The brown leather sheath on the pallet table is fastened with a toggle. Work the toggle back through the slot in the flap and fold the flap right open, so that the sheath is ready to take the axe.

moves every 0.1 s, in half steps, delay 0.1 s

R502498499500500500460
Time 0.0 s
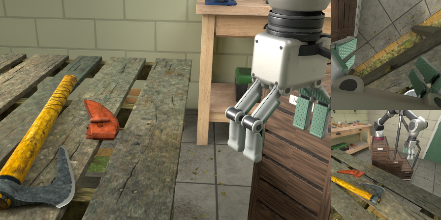C523 R537565361500600500415500447112

R498498505500498500500
R491500515503494501500
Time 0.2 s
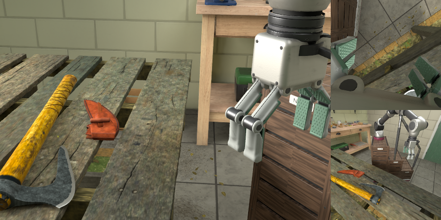C523 R537565361500600500415500447112

R476502532504488500500
R463506546505482502500
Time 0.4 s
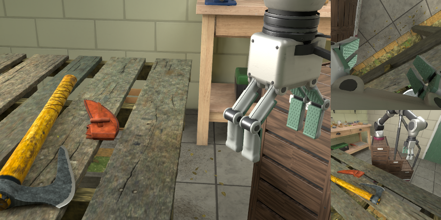C523 R535566363500600501417500445096

R449510560507474501500
R440510573510468502500
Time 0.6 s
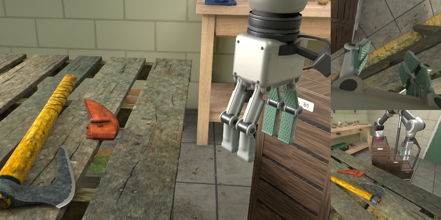C523 R530567369499600503421501439072

R434512580510466502500
R433512582510466504500
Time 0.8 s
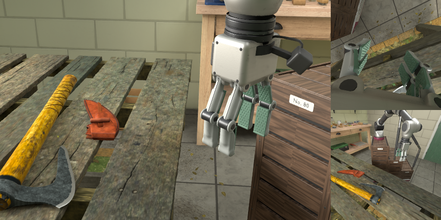C523 R523568377498600506429503430072

R433512582510466504500
R432512581510466504500
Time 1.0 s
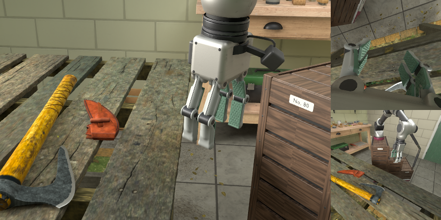C523 R516570385496600509438505421072

R432512581510466504500
R434514580510466502500
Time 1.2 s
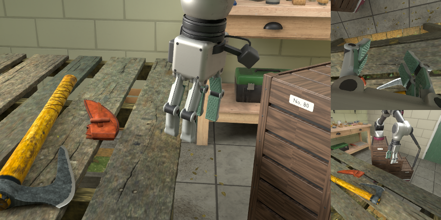C523 R508571393494599512449507415072

R432512581510466504500
R432512581510466504500
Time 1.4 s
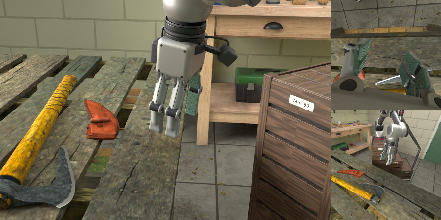C523 R501573402492599514460509409072

R432512581510466504500
R432512581510466504500
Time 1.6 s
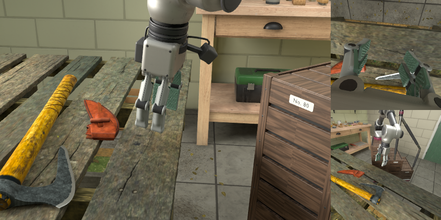C523 R493575410488598516471512405072

R432512581510466504500
R432510581510466504500
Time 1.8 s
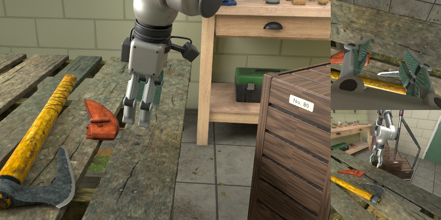C523 R486577419485597518483516403072

R433512578510468504500
R434514575509470505500
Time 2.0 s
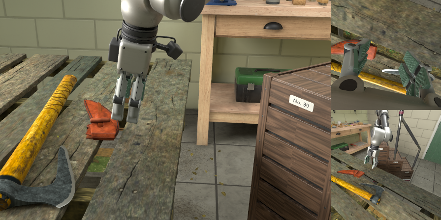C523 R478578427482596520495519402072

R441522570508476503500
R446526564505482502500
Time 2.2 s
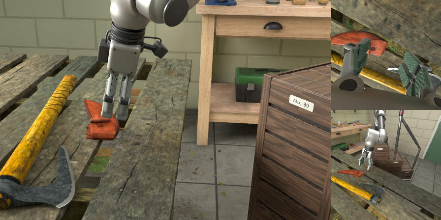C523 R471580435479596520505522403072

R456530551503488503500
R465528541
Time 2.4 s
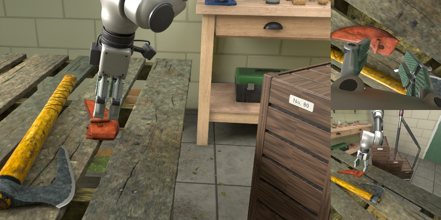C523 R465584441478595521511523403072

R475524528
R484516520
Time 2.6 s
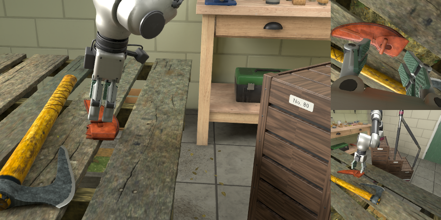C523 R462587445477595521512524404072

R493508509
hold
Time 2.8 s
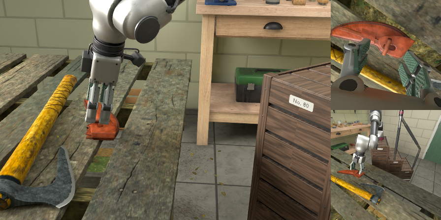C523 R460589447477595521512524404072

hold
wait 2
R504496500
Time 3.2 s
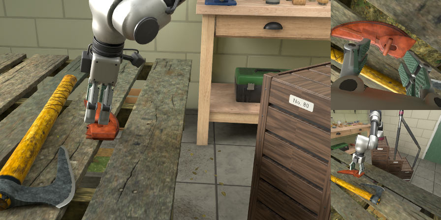C523 R460589447476595521512524404072

R506494500
R506492498
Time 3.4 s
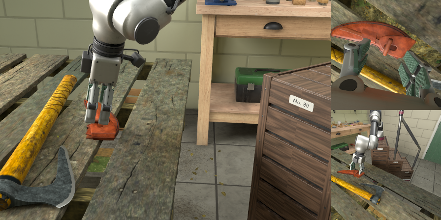C523 R460589447476595521512524404072

hold
hold
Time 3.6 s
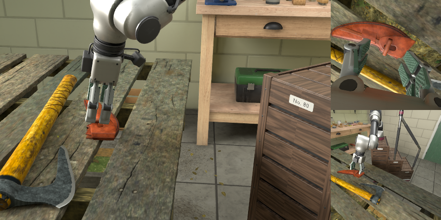C523 R460588447476595521512524404072

hold
R499498492
R495500483
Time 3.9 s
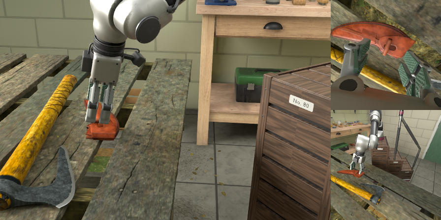C523 R460588447476595521512524404072

R495508478500502500500
R495516478
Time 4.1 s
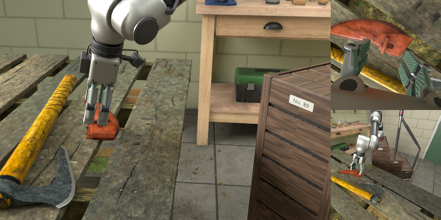C523 R459589445476595521511524404072

R496524486
R500526494
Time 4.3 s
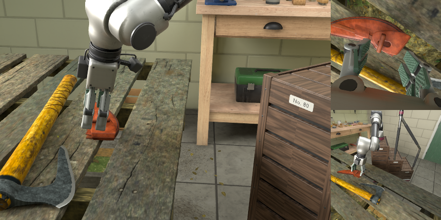C523 R459591443477595521511524404072

R502526499
R504524500
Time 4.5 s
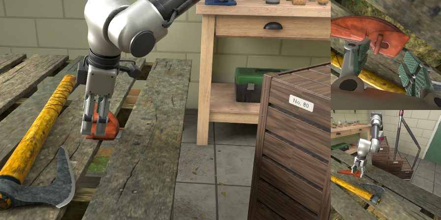C523 R458594442477595521511524404072

R504516500
R502506499
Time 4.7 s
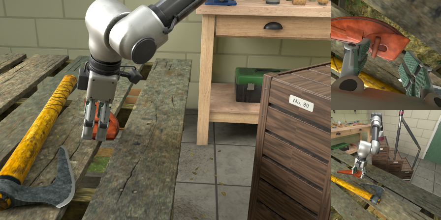C523 R459597443477595521511524404072

hold
hold
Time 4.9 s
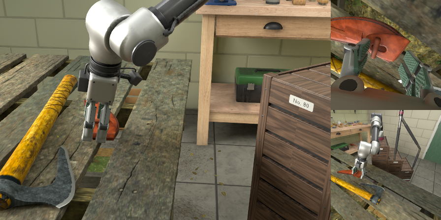C523 R459598443477595521511524404072

R502498499
R502498499500500500496
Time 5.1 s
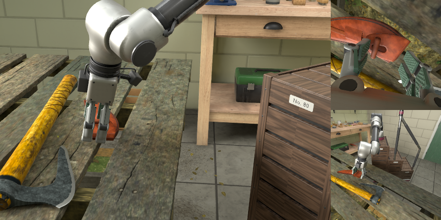C523 R459598443477595521511524404072

hold
R503496501500500500488
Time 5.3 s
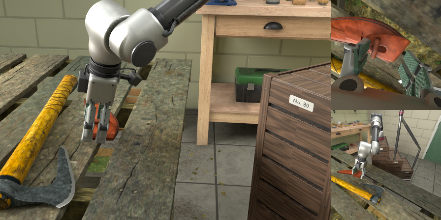C523 R459598443477595521511524404072

R503492501
R504490498500500500490
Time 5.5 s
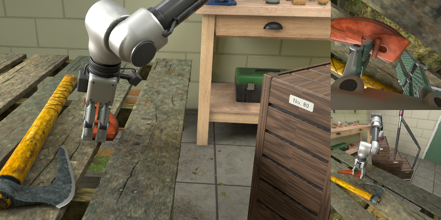C523 R459598443477595521511524404060

R504490494
R503492492500500500490
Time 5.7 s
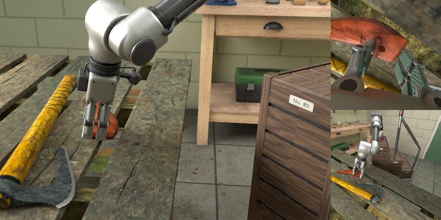C523 R459597443477595522511525404054

R502494490498500501490
R504496490498500501490
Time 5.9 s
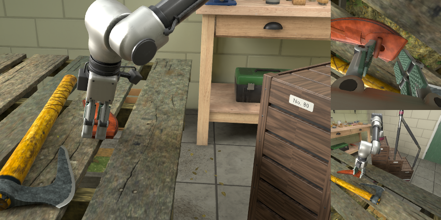C523 R459596442477595523510526404050

R504496490496500500490
R503498492495498498490
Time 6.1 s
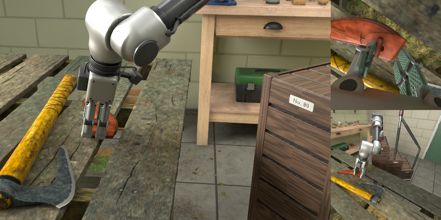C523 R459596441476594524510527404047

R503498492495498498490
R503500492493498499490
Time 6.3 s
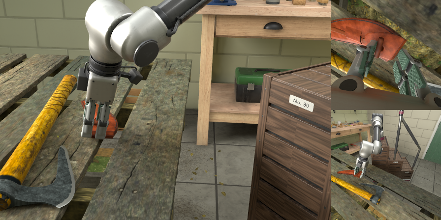C523 R459596440476594524510527404045

R504500494493500499490
R503500497492500497490
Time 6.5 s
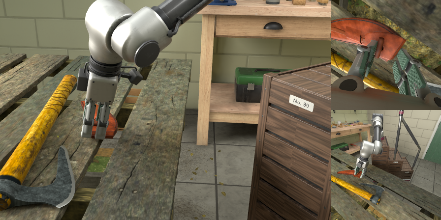C523 R459596439476594524510527404044

R503502497492498497490
R502504499492498497490
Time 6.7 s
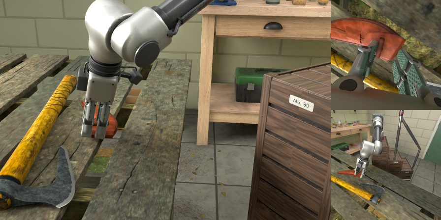C523 R459595439476594525510528404043

R504504500492498497490
R504504500490498498490
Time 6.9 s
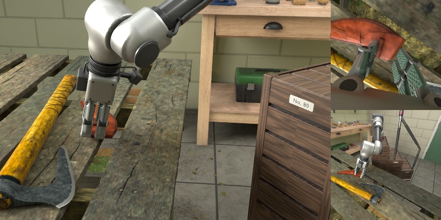C523 R459595439476594525510528405042

hold
hold
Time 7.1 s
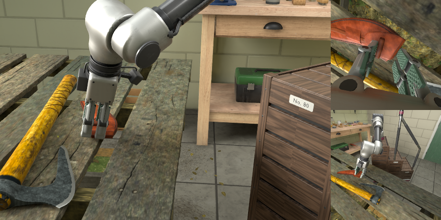C523 R459595439475594525510528405042

R502502499
hold
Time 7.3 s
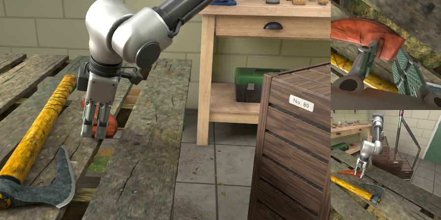C523 R459595439475594525510528405042

hold
hold
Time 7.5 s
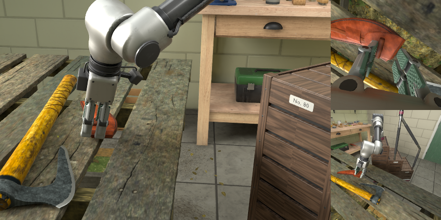C523 R459595439475594525510528405042

hold
hold
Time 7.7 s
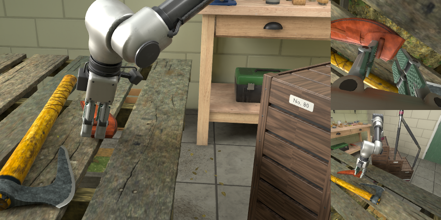C523 R459595439475594525510528405042

R503504501492498497511
hold
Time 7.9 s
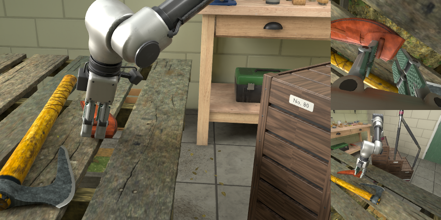C523 R459595439475594525510528404042

hold
R504502498
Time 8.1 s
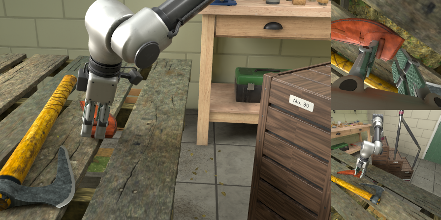C523 R459595439475594525510528405040

hold
hold
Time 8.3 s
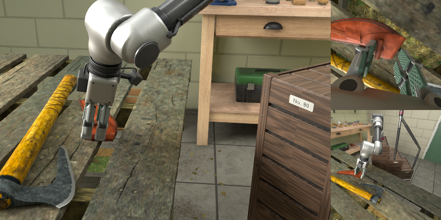C523 R459596439476594524510527404054

R503492501
R503486501497500499500
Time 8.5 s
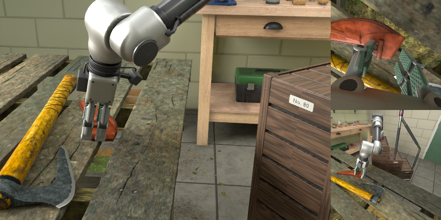C523 R459596439476595522511525404053

R501474502
R497464503503500501500
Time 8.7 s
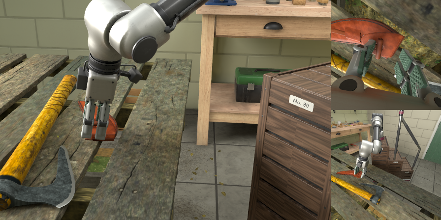C523 R459595439477595522511525404053

R492460506509500501471
R483464507518502501500
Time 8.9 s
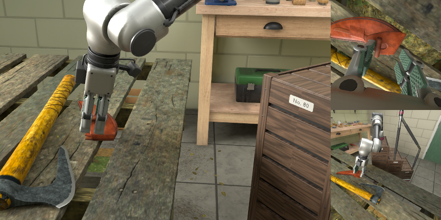C523 R458591440477594523511526404053

R480474509522502501500
R483482507520502500500
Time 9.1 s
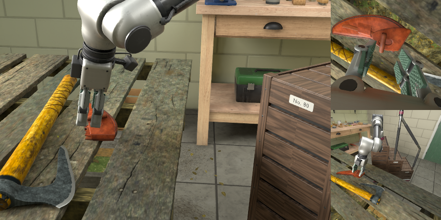C523 R456588440476593529510532406043

R491488504513500501500
R498492501
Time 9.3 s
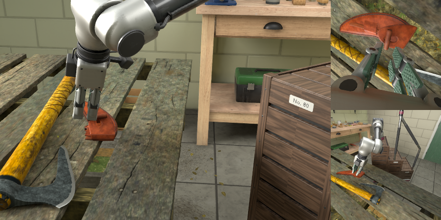C523 R454586441477591535509538408024

hold
hold
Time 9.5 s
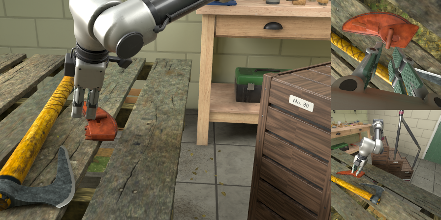C523 R454586441476590537510540409024

R504498498498500501538
R508500499496498500500
R510500498491496499500
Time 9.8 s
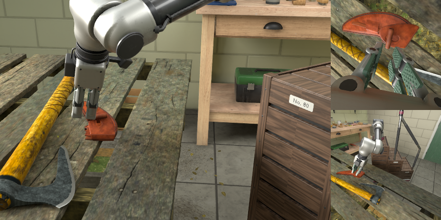C523 R454586441476590536510539409024

R514500496489494500500
R514502496489494500500
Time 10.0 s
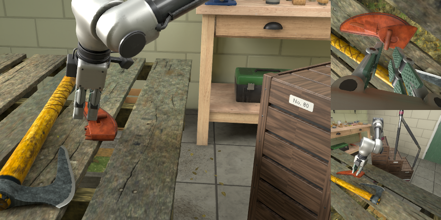C523 R455587441476591533511537408027

R516502496488494498500
R514502498488492498500
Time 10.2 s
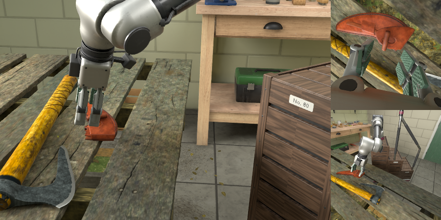C523 R456587441475592529513533407062

R514502498489492500500
R512506497491494499500
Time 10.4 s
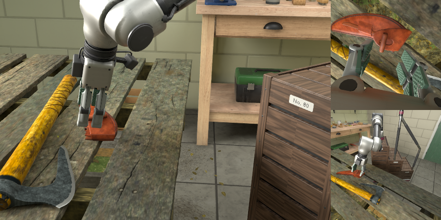C523 R457588440475594525516529406062

R510514498493498499500
R506522500496498500500
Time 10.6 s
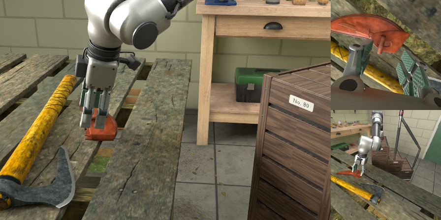C523 R458589440475594521518526405062

R504526500
R502526499
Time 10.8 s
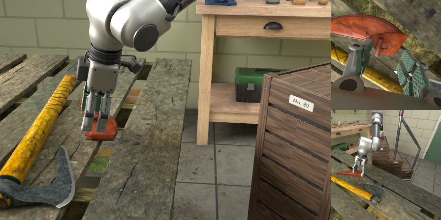C523 R459591440475595519519524405062

R502526499
R502516499
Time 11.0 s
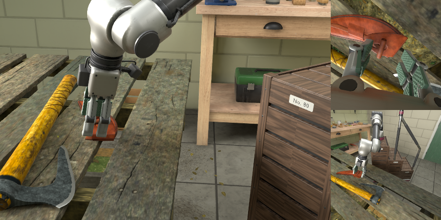C523 R459595440475595519519524405062

R502510499
hold
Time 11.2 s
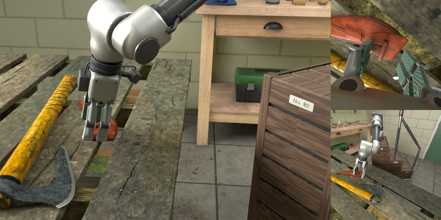C523 R459597440475595519519524405062

hold
hold
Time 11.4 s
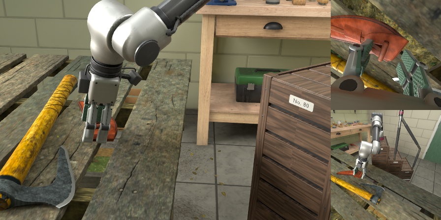C523 R459598440475595519519524405062

R504496498500500500496
hold
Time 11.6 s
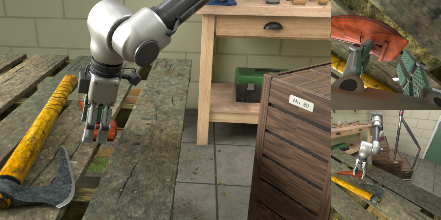C523 R459598440475595519519524405062

R503494501500500500489
hold
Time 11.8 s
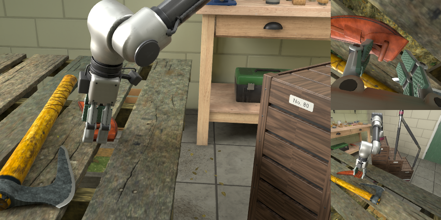C523 R459598440475595519519524405062

R503492501500500500482
R503494497
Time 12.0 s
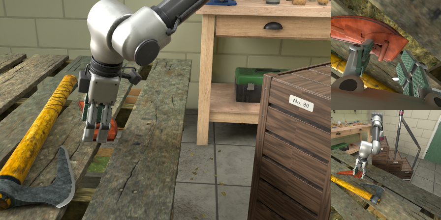C523 R459597440475595519519524405056

R502492495498500501490
R504494494498500501493
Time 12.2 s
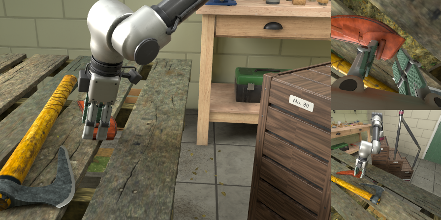C523 R459597440475595519519524405044

R504496494500500500495
R503496492
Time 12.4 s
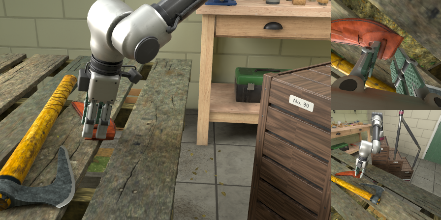C523 R459596440475595519519524405034

R503496492500500500490
R504496494501500502490
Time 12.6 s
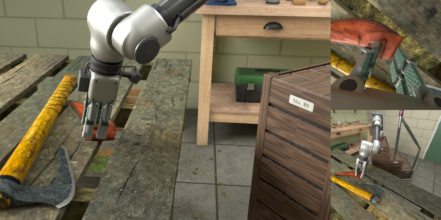C523 R459596439475595519519524405034

R503496497501500502490
hold
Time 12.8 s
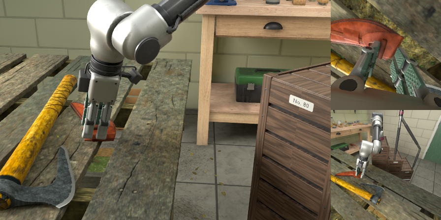C523 R459596438475595519519524405034

R502498499
hold
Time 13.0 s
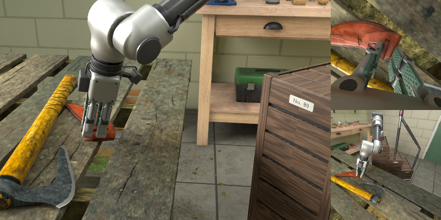C523 R459596438475595519519524405024

R502498499500500500497
hold
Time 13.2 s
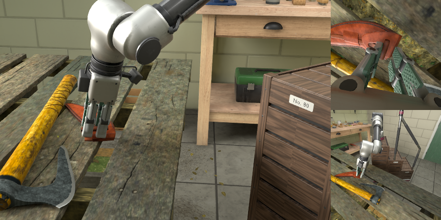C523 R459596438475595519519524405024

hold
hold
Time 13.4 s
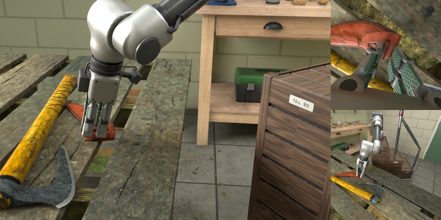C523 R459596438475595519519524405022

hold
hold
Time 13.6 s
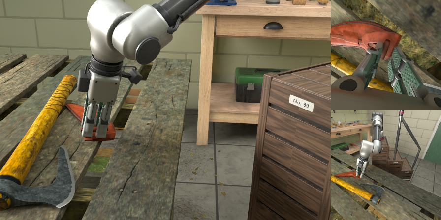C523 R459596438475595519519524405022

R502498499500500500510
hold
hold
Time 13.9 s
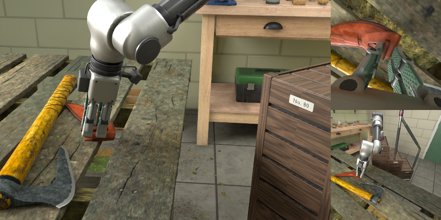C523 R459596438475595519519524405022

hold
hold
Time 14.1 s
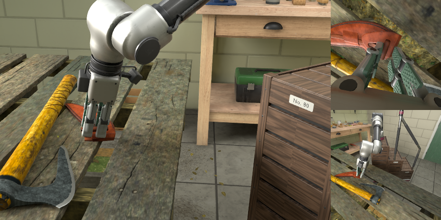C523 R459596438475595519519524405024

hold
R503494501
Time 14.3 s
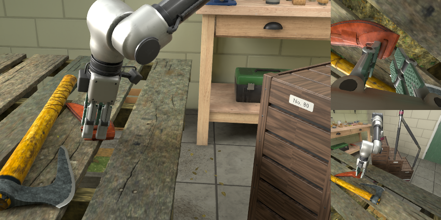C523 R459596438475595519519524405032

R503486501
R501474502
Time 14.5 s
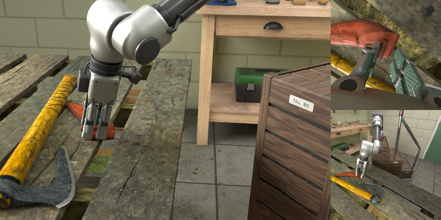C523 R459596438475595519519524405032

R497464503504500500500
R491462504512502502491
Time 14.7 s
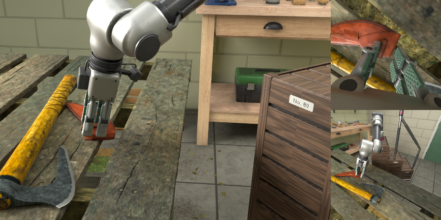C523 R459594438475595519519524405032

R483466505518502501500
R478474505520502500500
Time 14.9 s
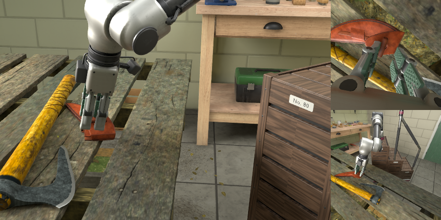C523 R458590439475594523519528406032

R480480504518502501500
R490486502513502501500
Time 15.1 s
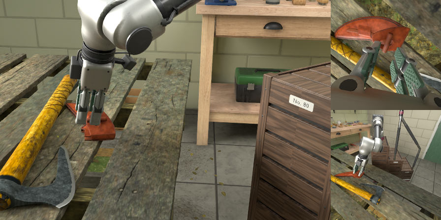C523 R456587439475592529518534408030

R498492501507500501500
hold
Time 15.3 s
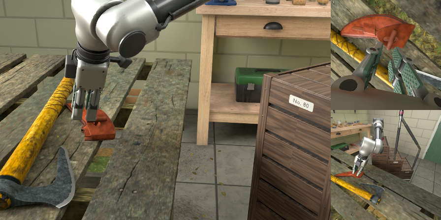C523 R454586440475591534517539409023

hold
hold
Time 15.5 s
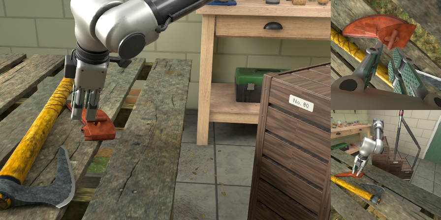C523 R454586440475590535517540410023

hold
R502502499506500504500
R500508496512500508500
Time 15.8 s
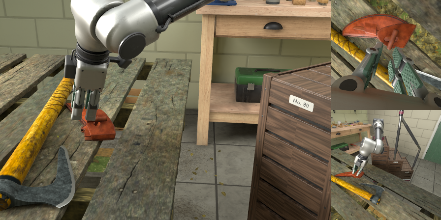C523 R454586440475590535517540410023

R500514496515500509500
R499514498512498508500
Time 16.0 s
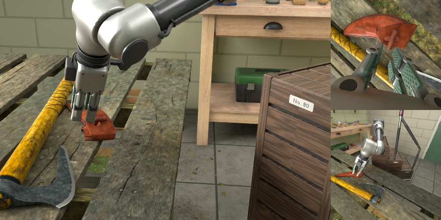C523 R454587439473588538516544411023

R497514503
R498512505503500503500
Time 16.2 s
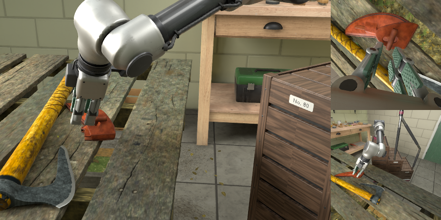C523 R453589439470586542515548414023

R499510507
R501506502500500500500
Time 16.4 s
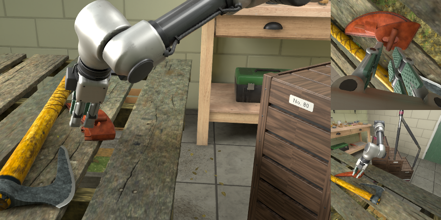C523 R453591440469585543515549414023

hold
hold
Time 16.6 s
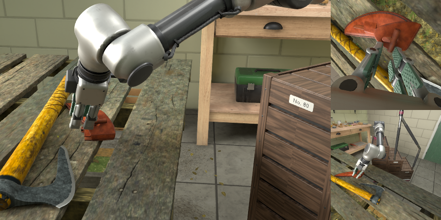C523 R452592440469585543515549414023

R503498501
R503498501500500500490
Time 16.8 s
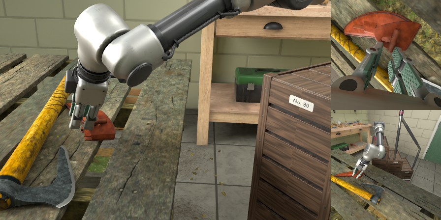C523 R452592440469585543515549414023

R503498501500500500490
R503498501500500500477
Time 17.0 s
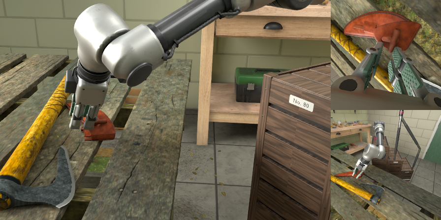C523 R452592440469585543515549414023

hold
hold
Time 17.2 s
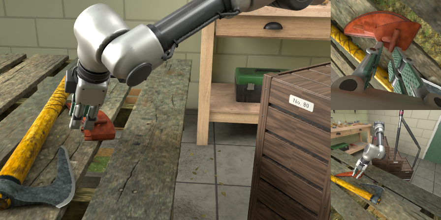C523 R452592440470585543515549414023

hold
hold
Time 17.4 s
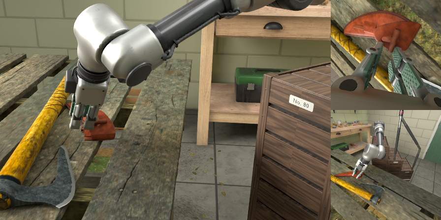C523 R452592440470585543515549414023

hold
hold
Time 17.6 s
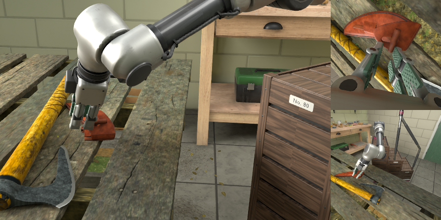C523 R452592440470585543515549414022

hold
hold
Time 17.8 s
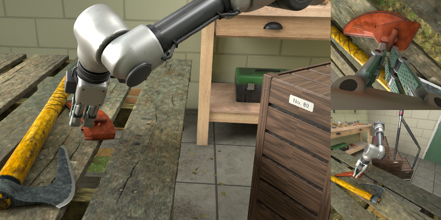C523 R452592440470585543515549414009

hold
hold
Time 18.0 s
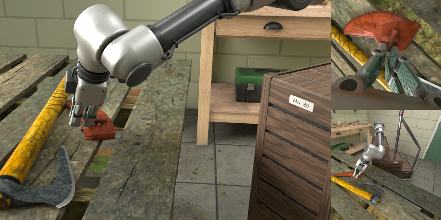C523 R452592440470585543515549414009

hold
R503496497497492499500
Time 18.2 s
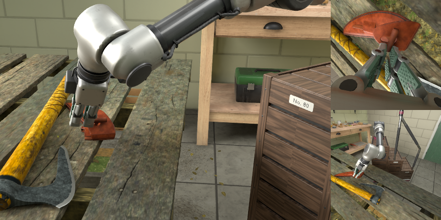C523 R452592440470585543515549414009

R505498496495484498500
R506498493494476496500
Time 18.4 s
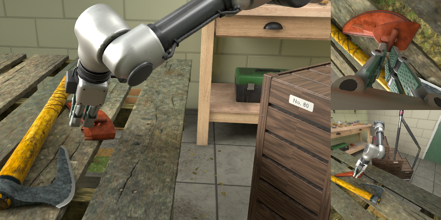C523 R452592440468585541519548414009

R508498492491470493500
R510498492488464492500
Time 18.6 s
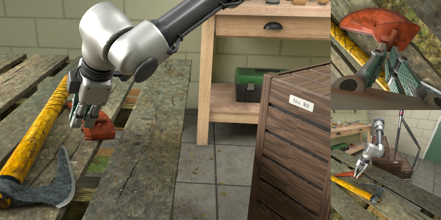C523 R453593439466587537527546416009

R508496494488464492500
R508496494491464493500
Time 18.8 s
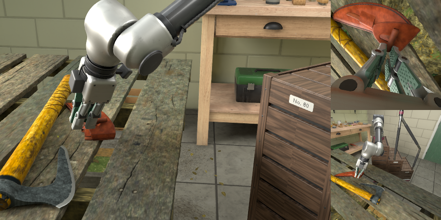C523 R454593438465589528540542418009

R510496492491464493500
R510498492491464493500
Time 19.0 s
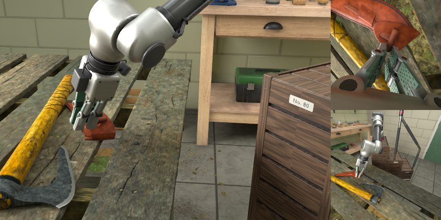C523 R454593438464591521551538423009

R510496494490464491500
R509498496490464491500
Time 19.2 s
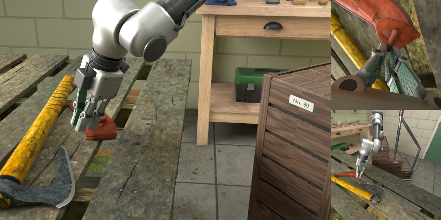C523 R455593437465593513562534429009

R508496494488464492500
R510498494490464491500
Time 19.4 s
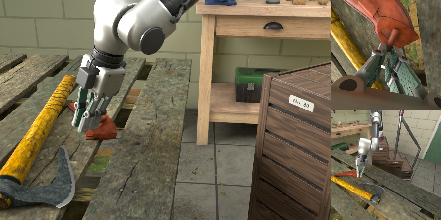C523 R456593437466594505572529437009

R511498495490464491500
R512496497491464493500
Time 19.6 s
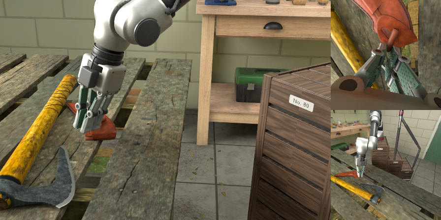C523 R457593436469595498580525446009

R512496497491464493500
R512496497490464491500
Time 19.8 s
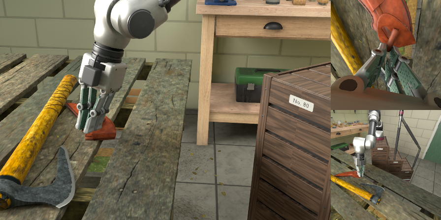C523 R458593436472596491587521456009

R510496498490464491500
R511496500490464491500
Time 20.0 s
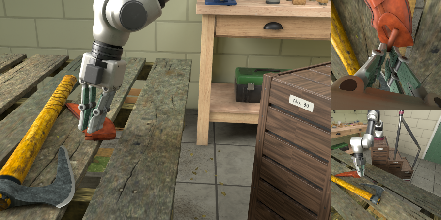C523 R459593435477596484593517467009

R513496499490464491500
R511496500488464492500
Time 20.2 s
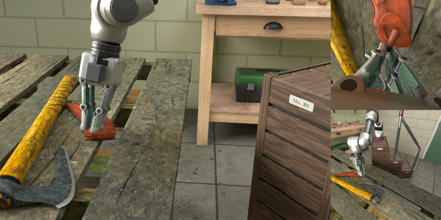C523 R460593435482596478597513479009

R511496500488464492500
R512498502490464491500
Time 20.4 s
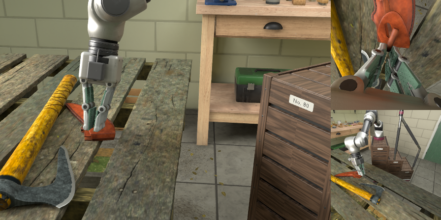C523 R460593435488595472599510491009

R512498502490462491500
R512498502490462491500
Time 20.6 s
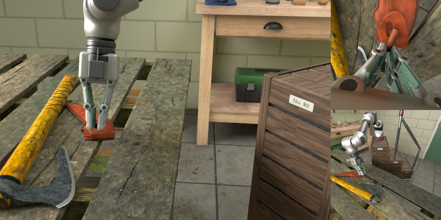C523 R461593435495595468600507504009

R510498504491464493500
R510500504491464493500
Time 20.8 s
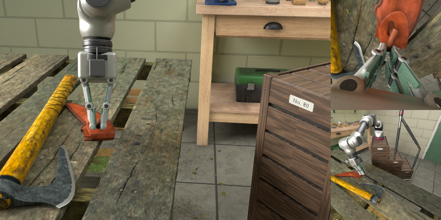C523 R462592436502593465598504517009

R510500502490466491500
R508500503492472492500
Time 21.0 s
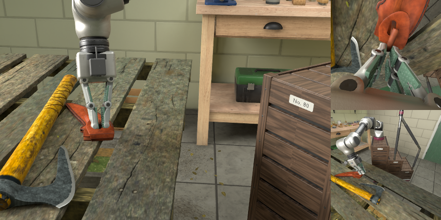C523 R463592436509592462595503530009

R509500505495478493500
R508498503497488497500
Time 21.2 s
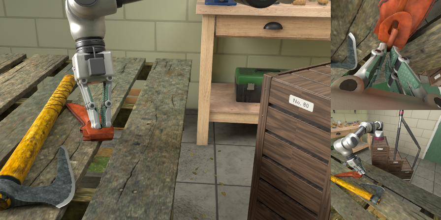C523 R463592436515591461592501538009

hold
hold
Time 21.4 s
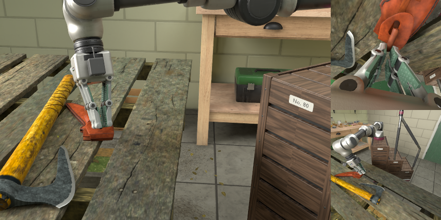C523 R464592436517590461591501542009

hold
hold
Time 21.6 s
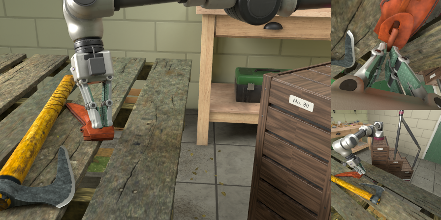C523 R464592437517590461591501542009

R504498500
hold
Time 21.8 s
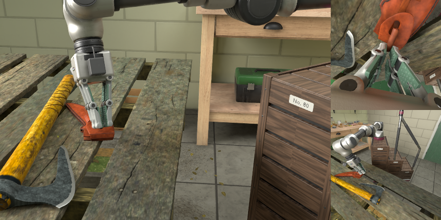C523 R464592437517590461591501542009

hold
hold
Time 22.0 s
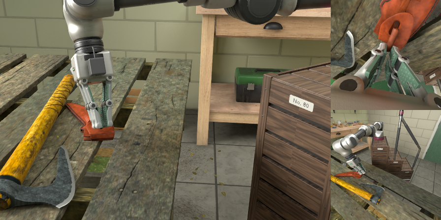C523 R464592437517590461591501542009

R503496501494500500500
R501492502487502499500
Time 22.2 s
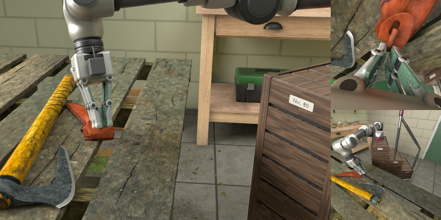C523 R464592437517590461591501542009

R500488504478504499500
R498486505471504497500
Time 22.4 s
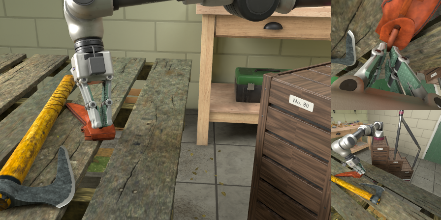C523 R463592437518588455591503541009

R497486508466504497500
R499488509468502496500
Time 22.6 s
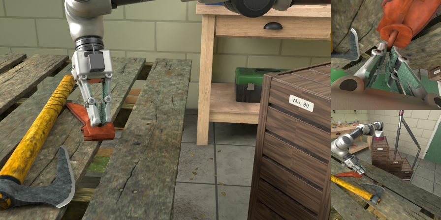C523 R463591437518582446592506539009

R502490510477502497500
R501490508488502498500
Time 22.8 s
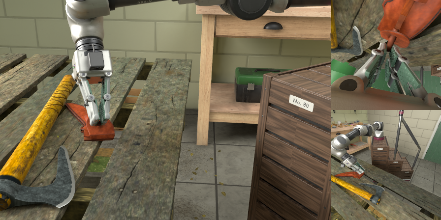C523 R462590438519575437592509538009

R502492506496500500500
R502494506
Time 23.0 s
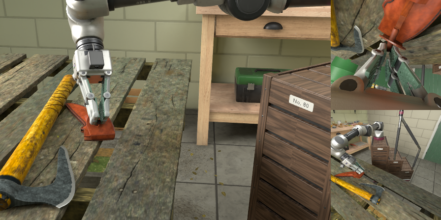C523 R462589439519573434593509537009

hold
hold
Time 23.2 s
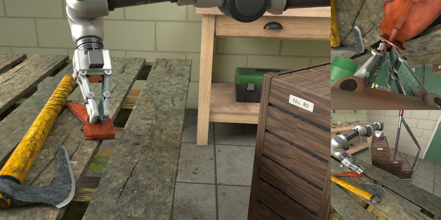C523 R462589440519573434593509537009

hold
hold
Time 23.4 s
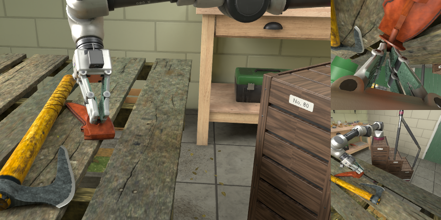C523 R462589440519573434593509537009

hold
hold
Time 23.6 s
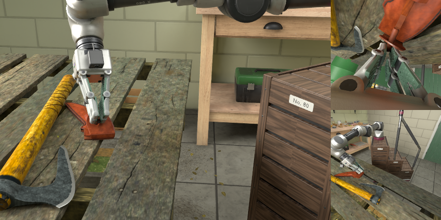C523 R462589440519573434593509537009

hold
hold
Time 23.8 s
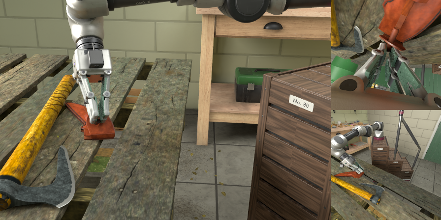C523 R462589440519573434593509537009

hold
hold
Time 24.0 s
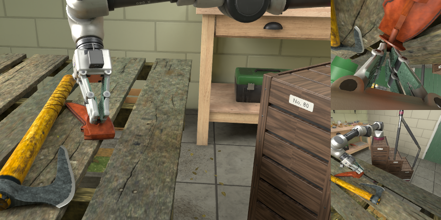C523 R462589440519573434593509537009

hold
hold
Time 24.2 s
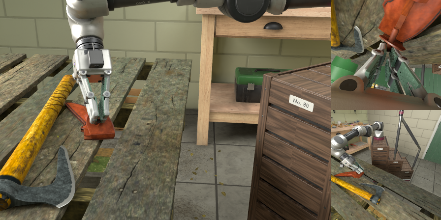C523 R462589440519573434593509537009

hold
hold
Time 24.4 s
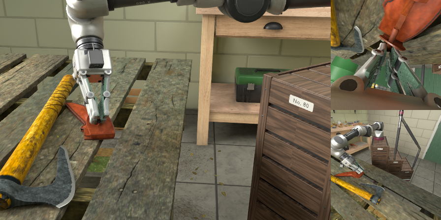C523 R462589440519573434593509537009

hold
hold
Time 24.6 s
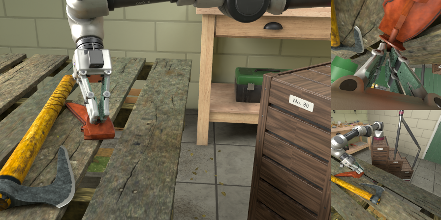C523 R462589440519573434593509537009

hold
hold
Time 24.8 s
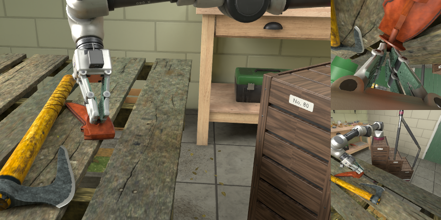C523 R462589440519573434593509537009

hold
R504496498500500500512
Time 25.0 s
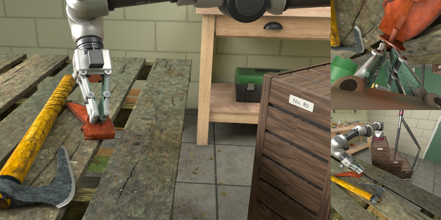C523 R462589440519573434593509537009

hold
hold
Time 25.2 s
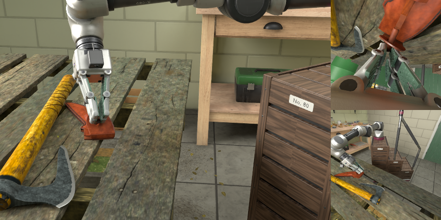C523 R462589440519573434593509537009

R504496500
hold
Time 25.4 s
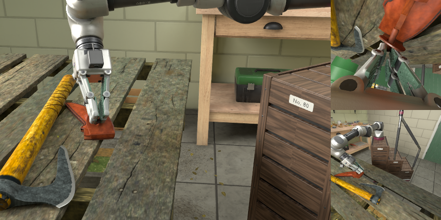C523 R462589439519573434593509537013

hold
hold
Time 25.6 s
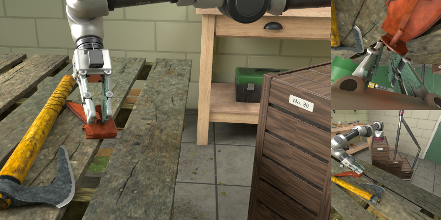C523 R462589440519573434593509537022

R504490500
R504480500
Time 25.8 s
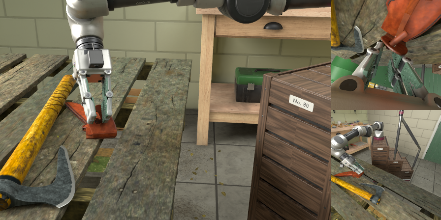C523 R462589440519573434593509537022

R502464499
R502454499
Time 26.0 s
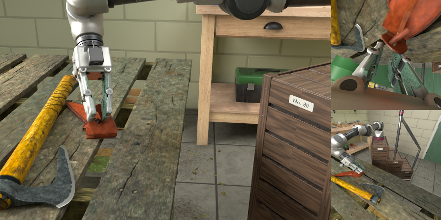C523 R462587440519573434593509537022

R504450498500502500500
R504456498502508499500
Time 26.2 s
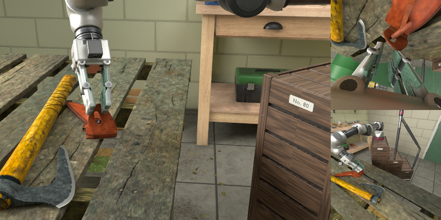C523 R462582440519573434593509537022

R501466497507518495500
R498476496509526490478
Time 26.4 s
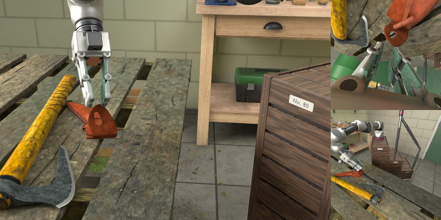C523 R462578439517573434594508533022

R498484496509528490500
R499490498508522492500
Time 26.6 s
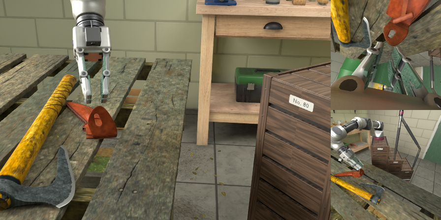C523 R461577439513575435597503523021

R501492497505514496500
hold
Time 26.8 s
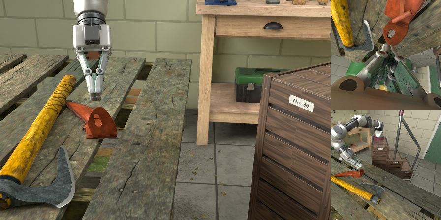C523 R461576439511576436599500516000

hold
R502496499
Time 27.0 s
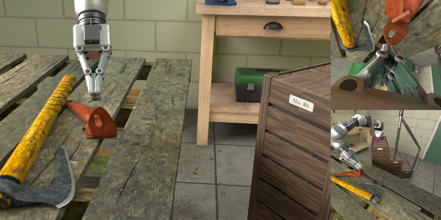C523 R461576439510576436599500515000

hold
hold
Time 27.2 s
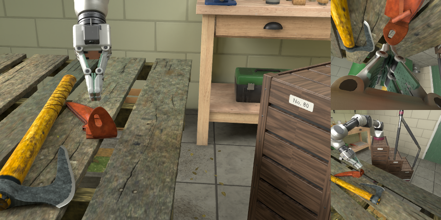C523 R461576439510576436599500515000

hold
R505502502500498500500
R506510504500496500500
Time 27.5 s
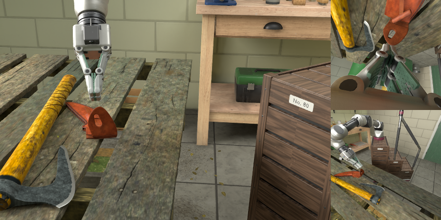C523 R461576439510576436599500515000

R508520503501494502500
R510522498501494502500
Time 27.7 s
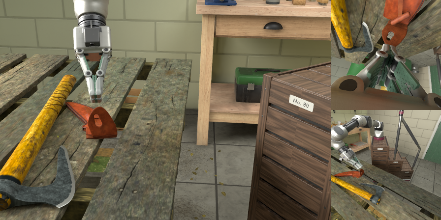C523 R461578439511576436599500517000

R512518482500496500500
R512512467
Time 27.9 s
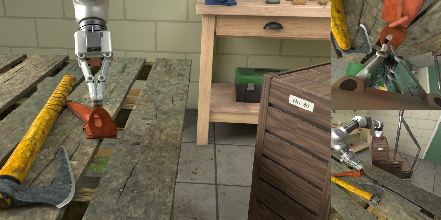C523 R462580439512576437598500519000

R513512458
R513518458
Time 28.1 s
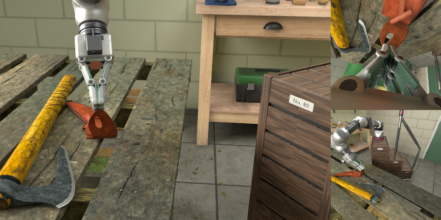C523 R463581435512576436598500519000

R511524459
R509524459
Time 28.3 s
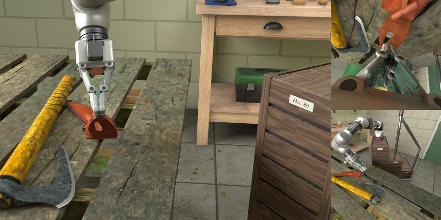C523 R464584431513576437598500519000

R509528466
R508530468
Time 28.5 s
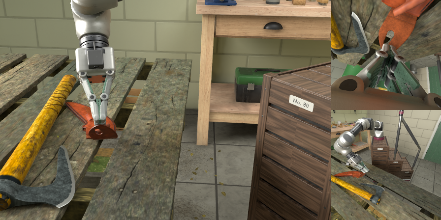C523 R465587427513576437598500519000

R507534475
R505534481
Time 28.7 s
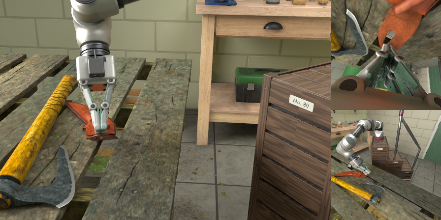C523 R465591424513576437598500519000

R505528485
R505522487
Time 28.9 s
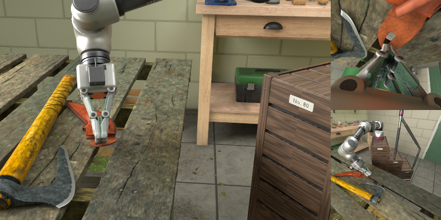C523 R466595422513576437598500519000

R505512491
R505510496
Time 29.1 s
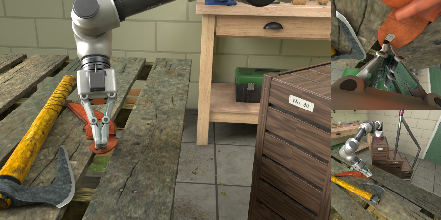C523 R466597421513576437598500519000

hold
hold
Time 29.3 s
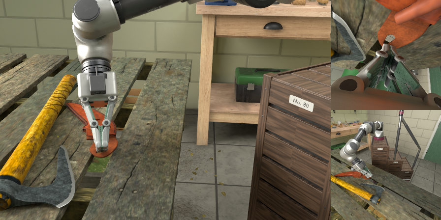C523 R466598420513576437598500519000

hold
R502484504
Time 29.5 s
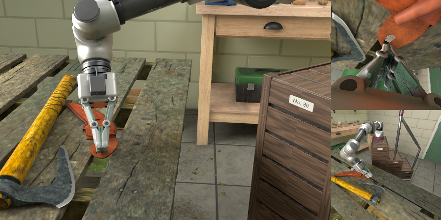C523 R466598420513576437598500519000

R500468511
R496450528502504499500
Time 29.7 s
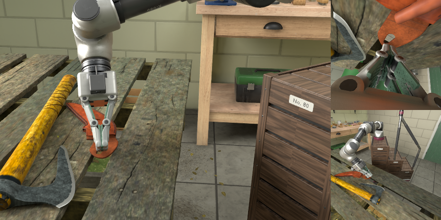C523 R466596421512576437598500519000

R491442545502510499500
R485444567504518500500
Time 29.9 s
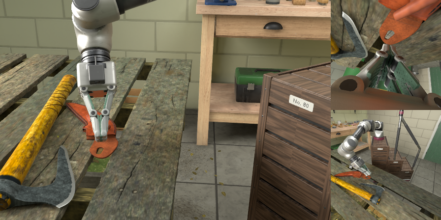C523 R465591424511577437599500517000

R479452585504526500500
R475462595506530500500
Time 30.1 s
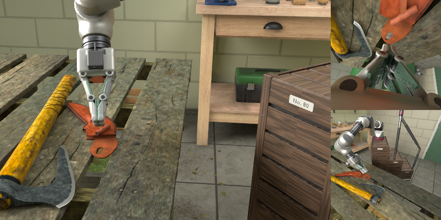C523 R463586432507578437600500510000

R471474601506532500500
R466486599506532500500
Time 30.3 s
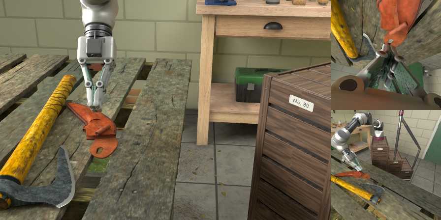C523 R460583442500579438600499498000

R465496597506532500500
R464502591506530500500
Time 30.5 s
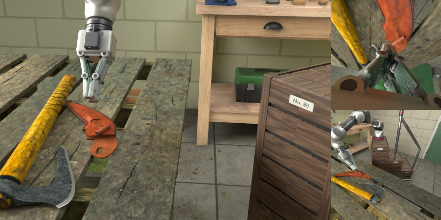C523 R455582452493580440599499487000

R466504584506528500500
R472504564504520500500
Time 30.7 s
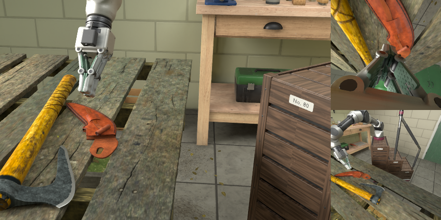C523 R451583462487581443597499476000

R485502541503514501500
R493500520
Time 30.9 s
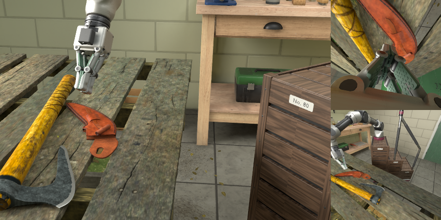C523 R448584468483582445595499470000

hold
hold
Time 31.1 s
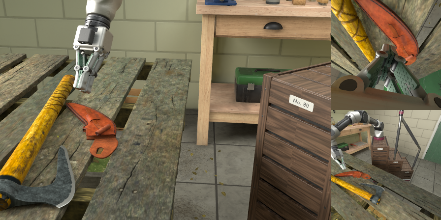C523 R448584470482582445595499468000

hold
R505506496
R507518495
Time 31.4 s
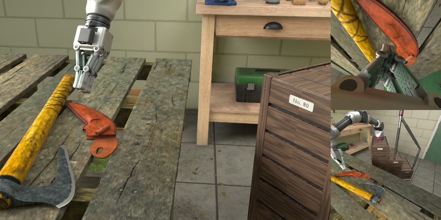C523 R448584470482582445595499468000

R508534492501498502500
R508542492
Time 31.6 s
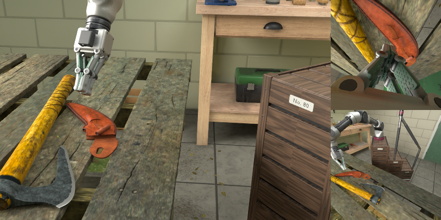C523 R448586469482582445595499468000

R508542492500498500500
R507534495
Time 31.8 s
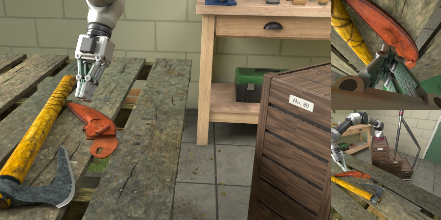C523 R449591469482582445595500469000

R504526498
R503520501
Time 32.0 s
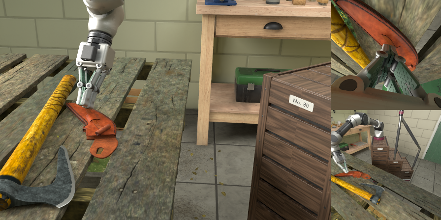C523 R449595468482582445595500469000

R502520504
R499524509
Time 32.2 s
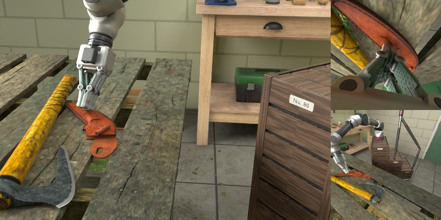C523 R449595468482582445595500469000

R497524514
R496524517
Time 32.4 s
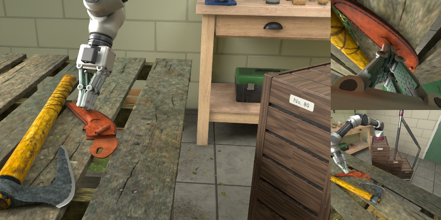C523 R449595469482582445595500469000

R494524518
R494524518
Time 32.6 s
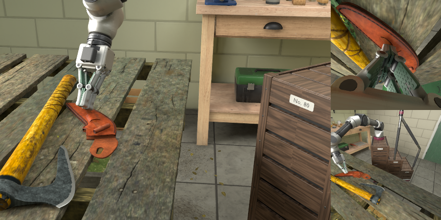C523 R448595470482582445595500469000

R496524512
R498524510
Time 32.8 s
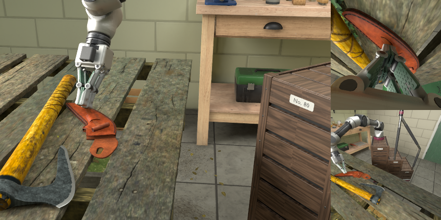C523 R447595472482582445595500469000

hold
hold
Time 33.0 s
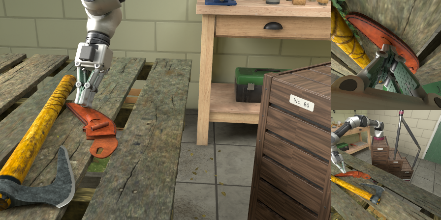C523 R447595473482582445595500469000

hold
R502516499
R502506499500500500540
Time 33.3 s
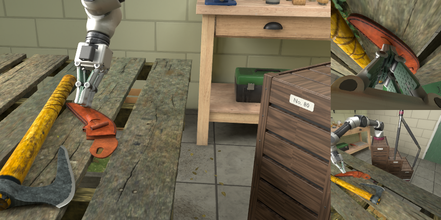C523 R447595474482582445595500469000

R501484502500500500540
R501460502500500500540
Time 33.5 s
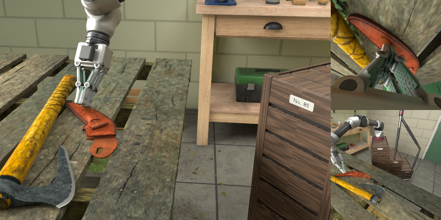C523 R447595474483582445595500469000

R500428504500500500540
R500416504500500500540
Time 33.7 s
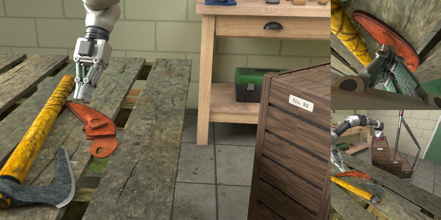C523 R446591474483582445595500469003

R500426504501500502540
R502448504500500500540
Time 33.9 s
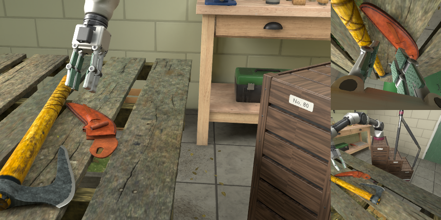C523 R446582475483582445595500469047

R503470501500500500540
R503488501500500500540
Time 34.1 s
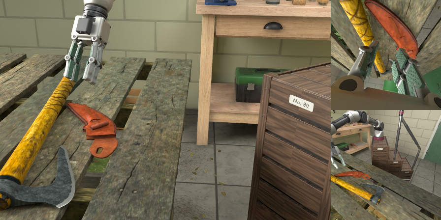C523 R446578475482582445595500469040

R502494499500500500540
R502496499500500500537
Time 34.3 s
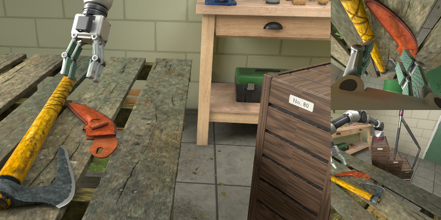C523 R446578475482582446595500469071

hold
hold
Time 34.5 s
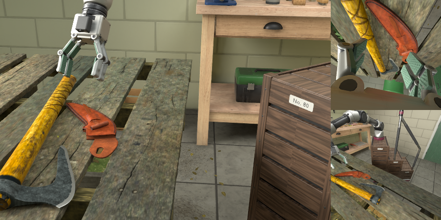C523 R446578475483582446595500469081

hold
hold
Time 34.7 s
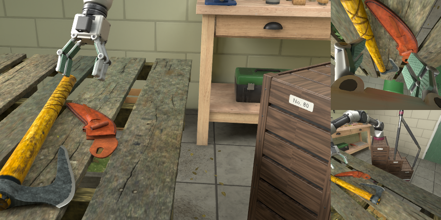C523 R446578475483582446595500469095

hold
hold
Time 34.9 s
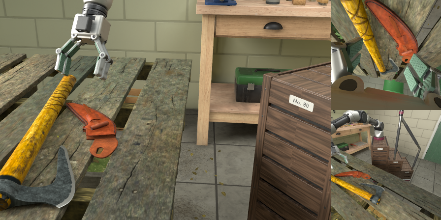C523 R446578475483582446595500469095

hold
hold
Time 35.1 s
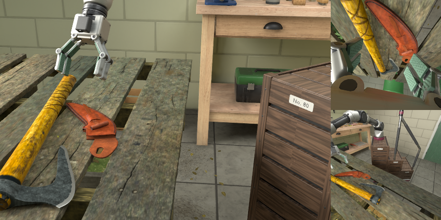C523 R446578475483582446595500469095

hold
hold
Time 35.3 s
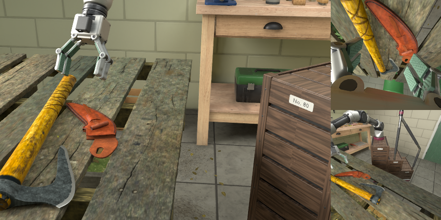C523 R446578475483582446595500469095

hold
hold
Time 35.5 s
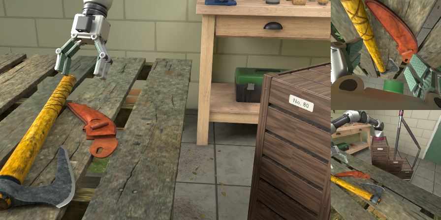C523 R446578475483582446595500469095

done
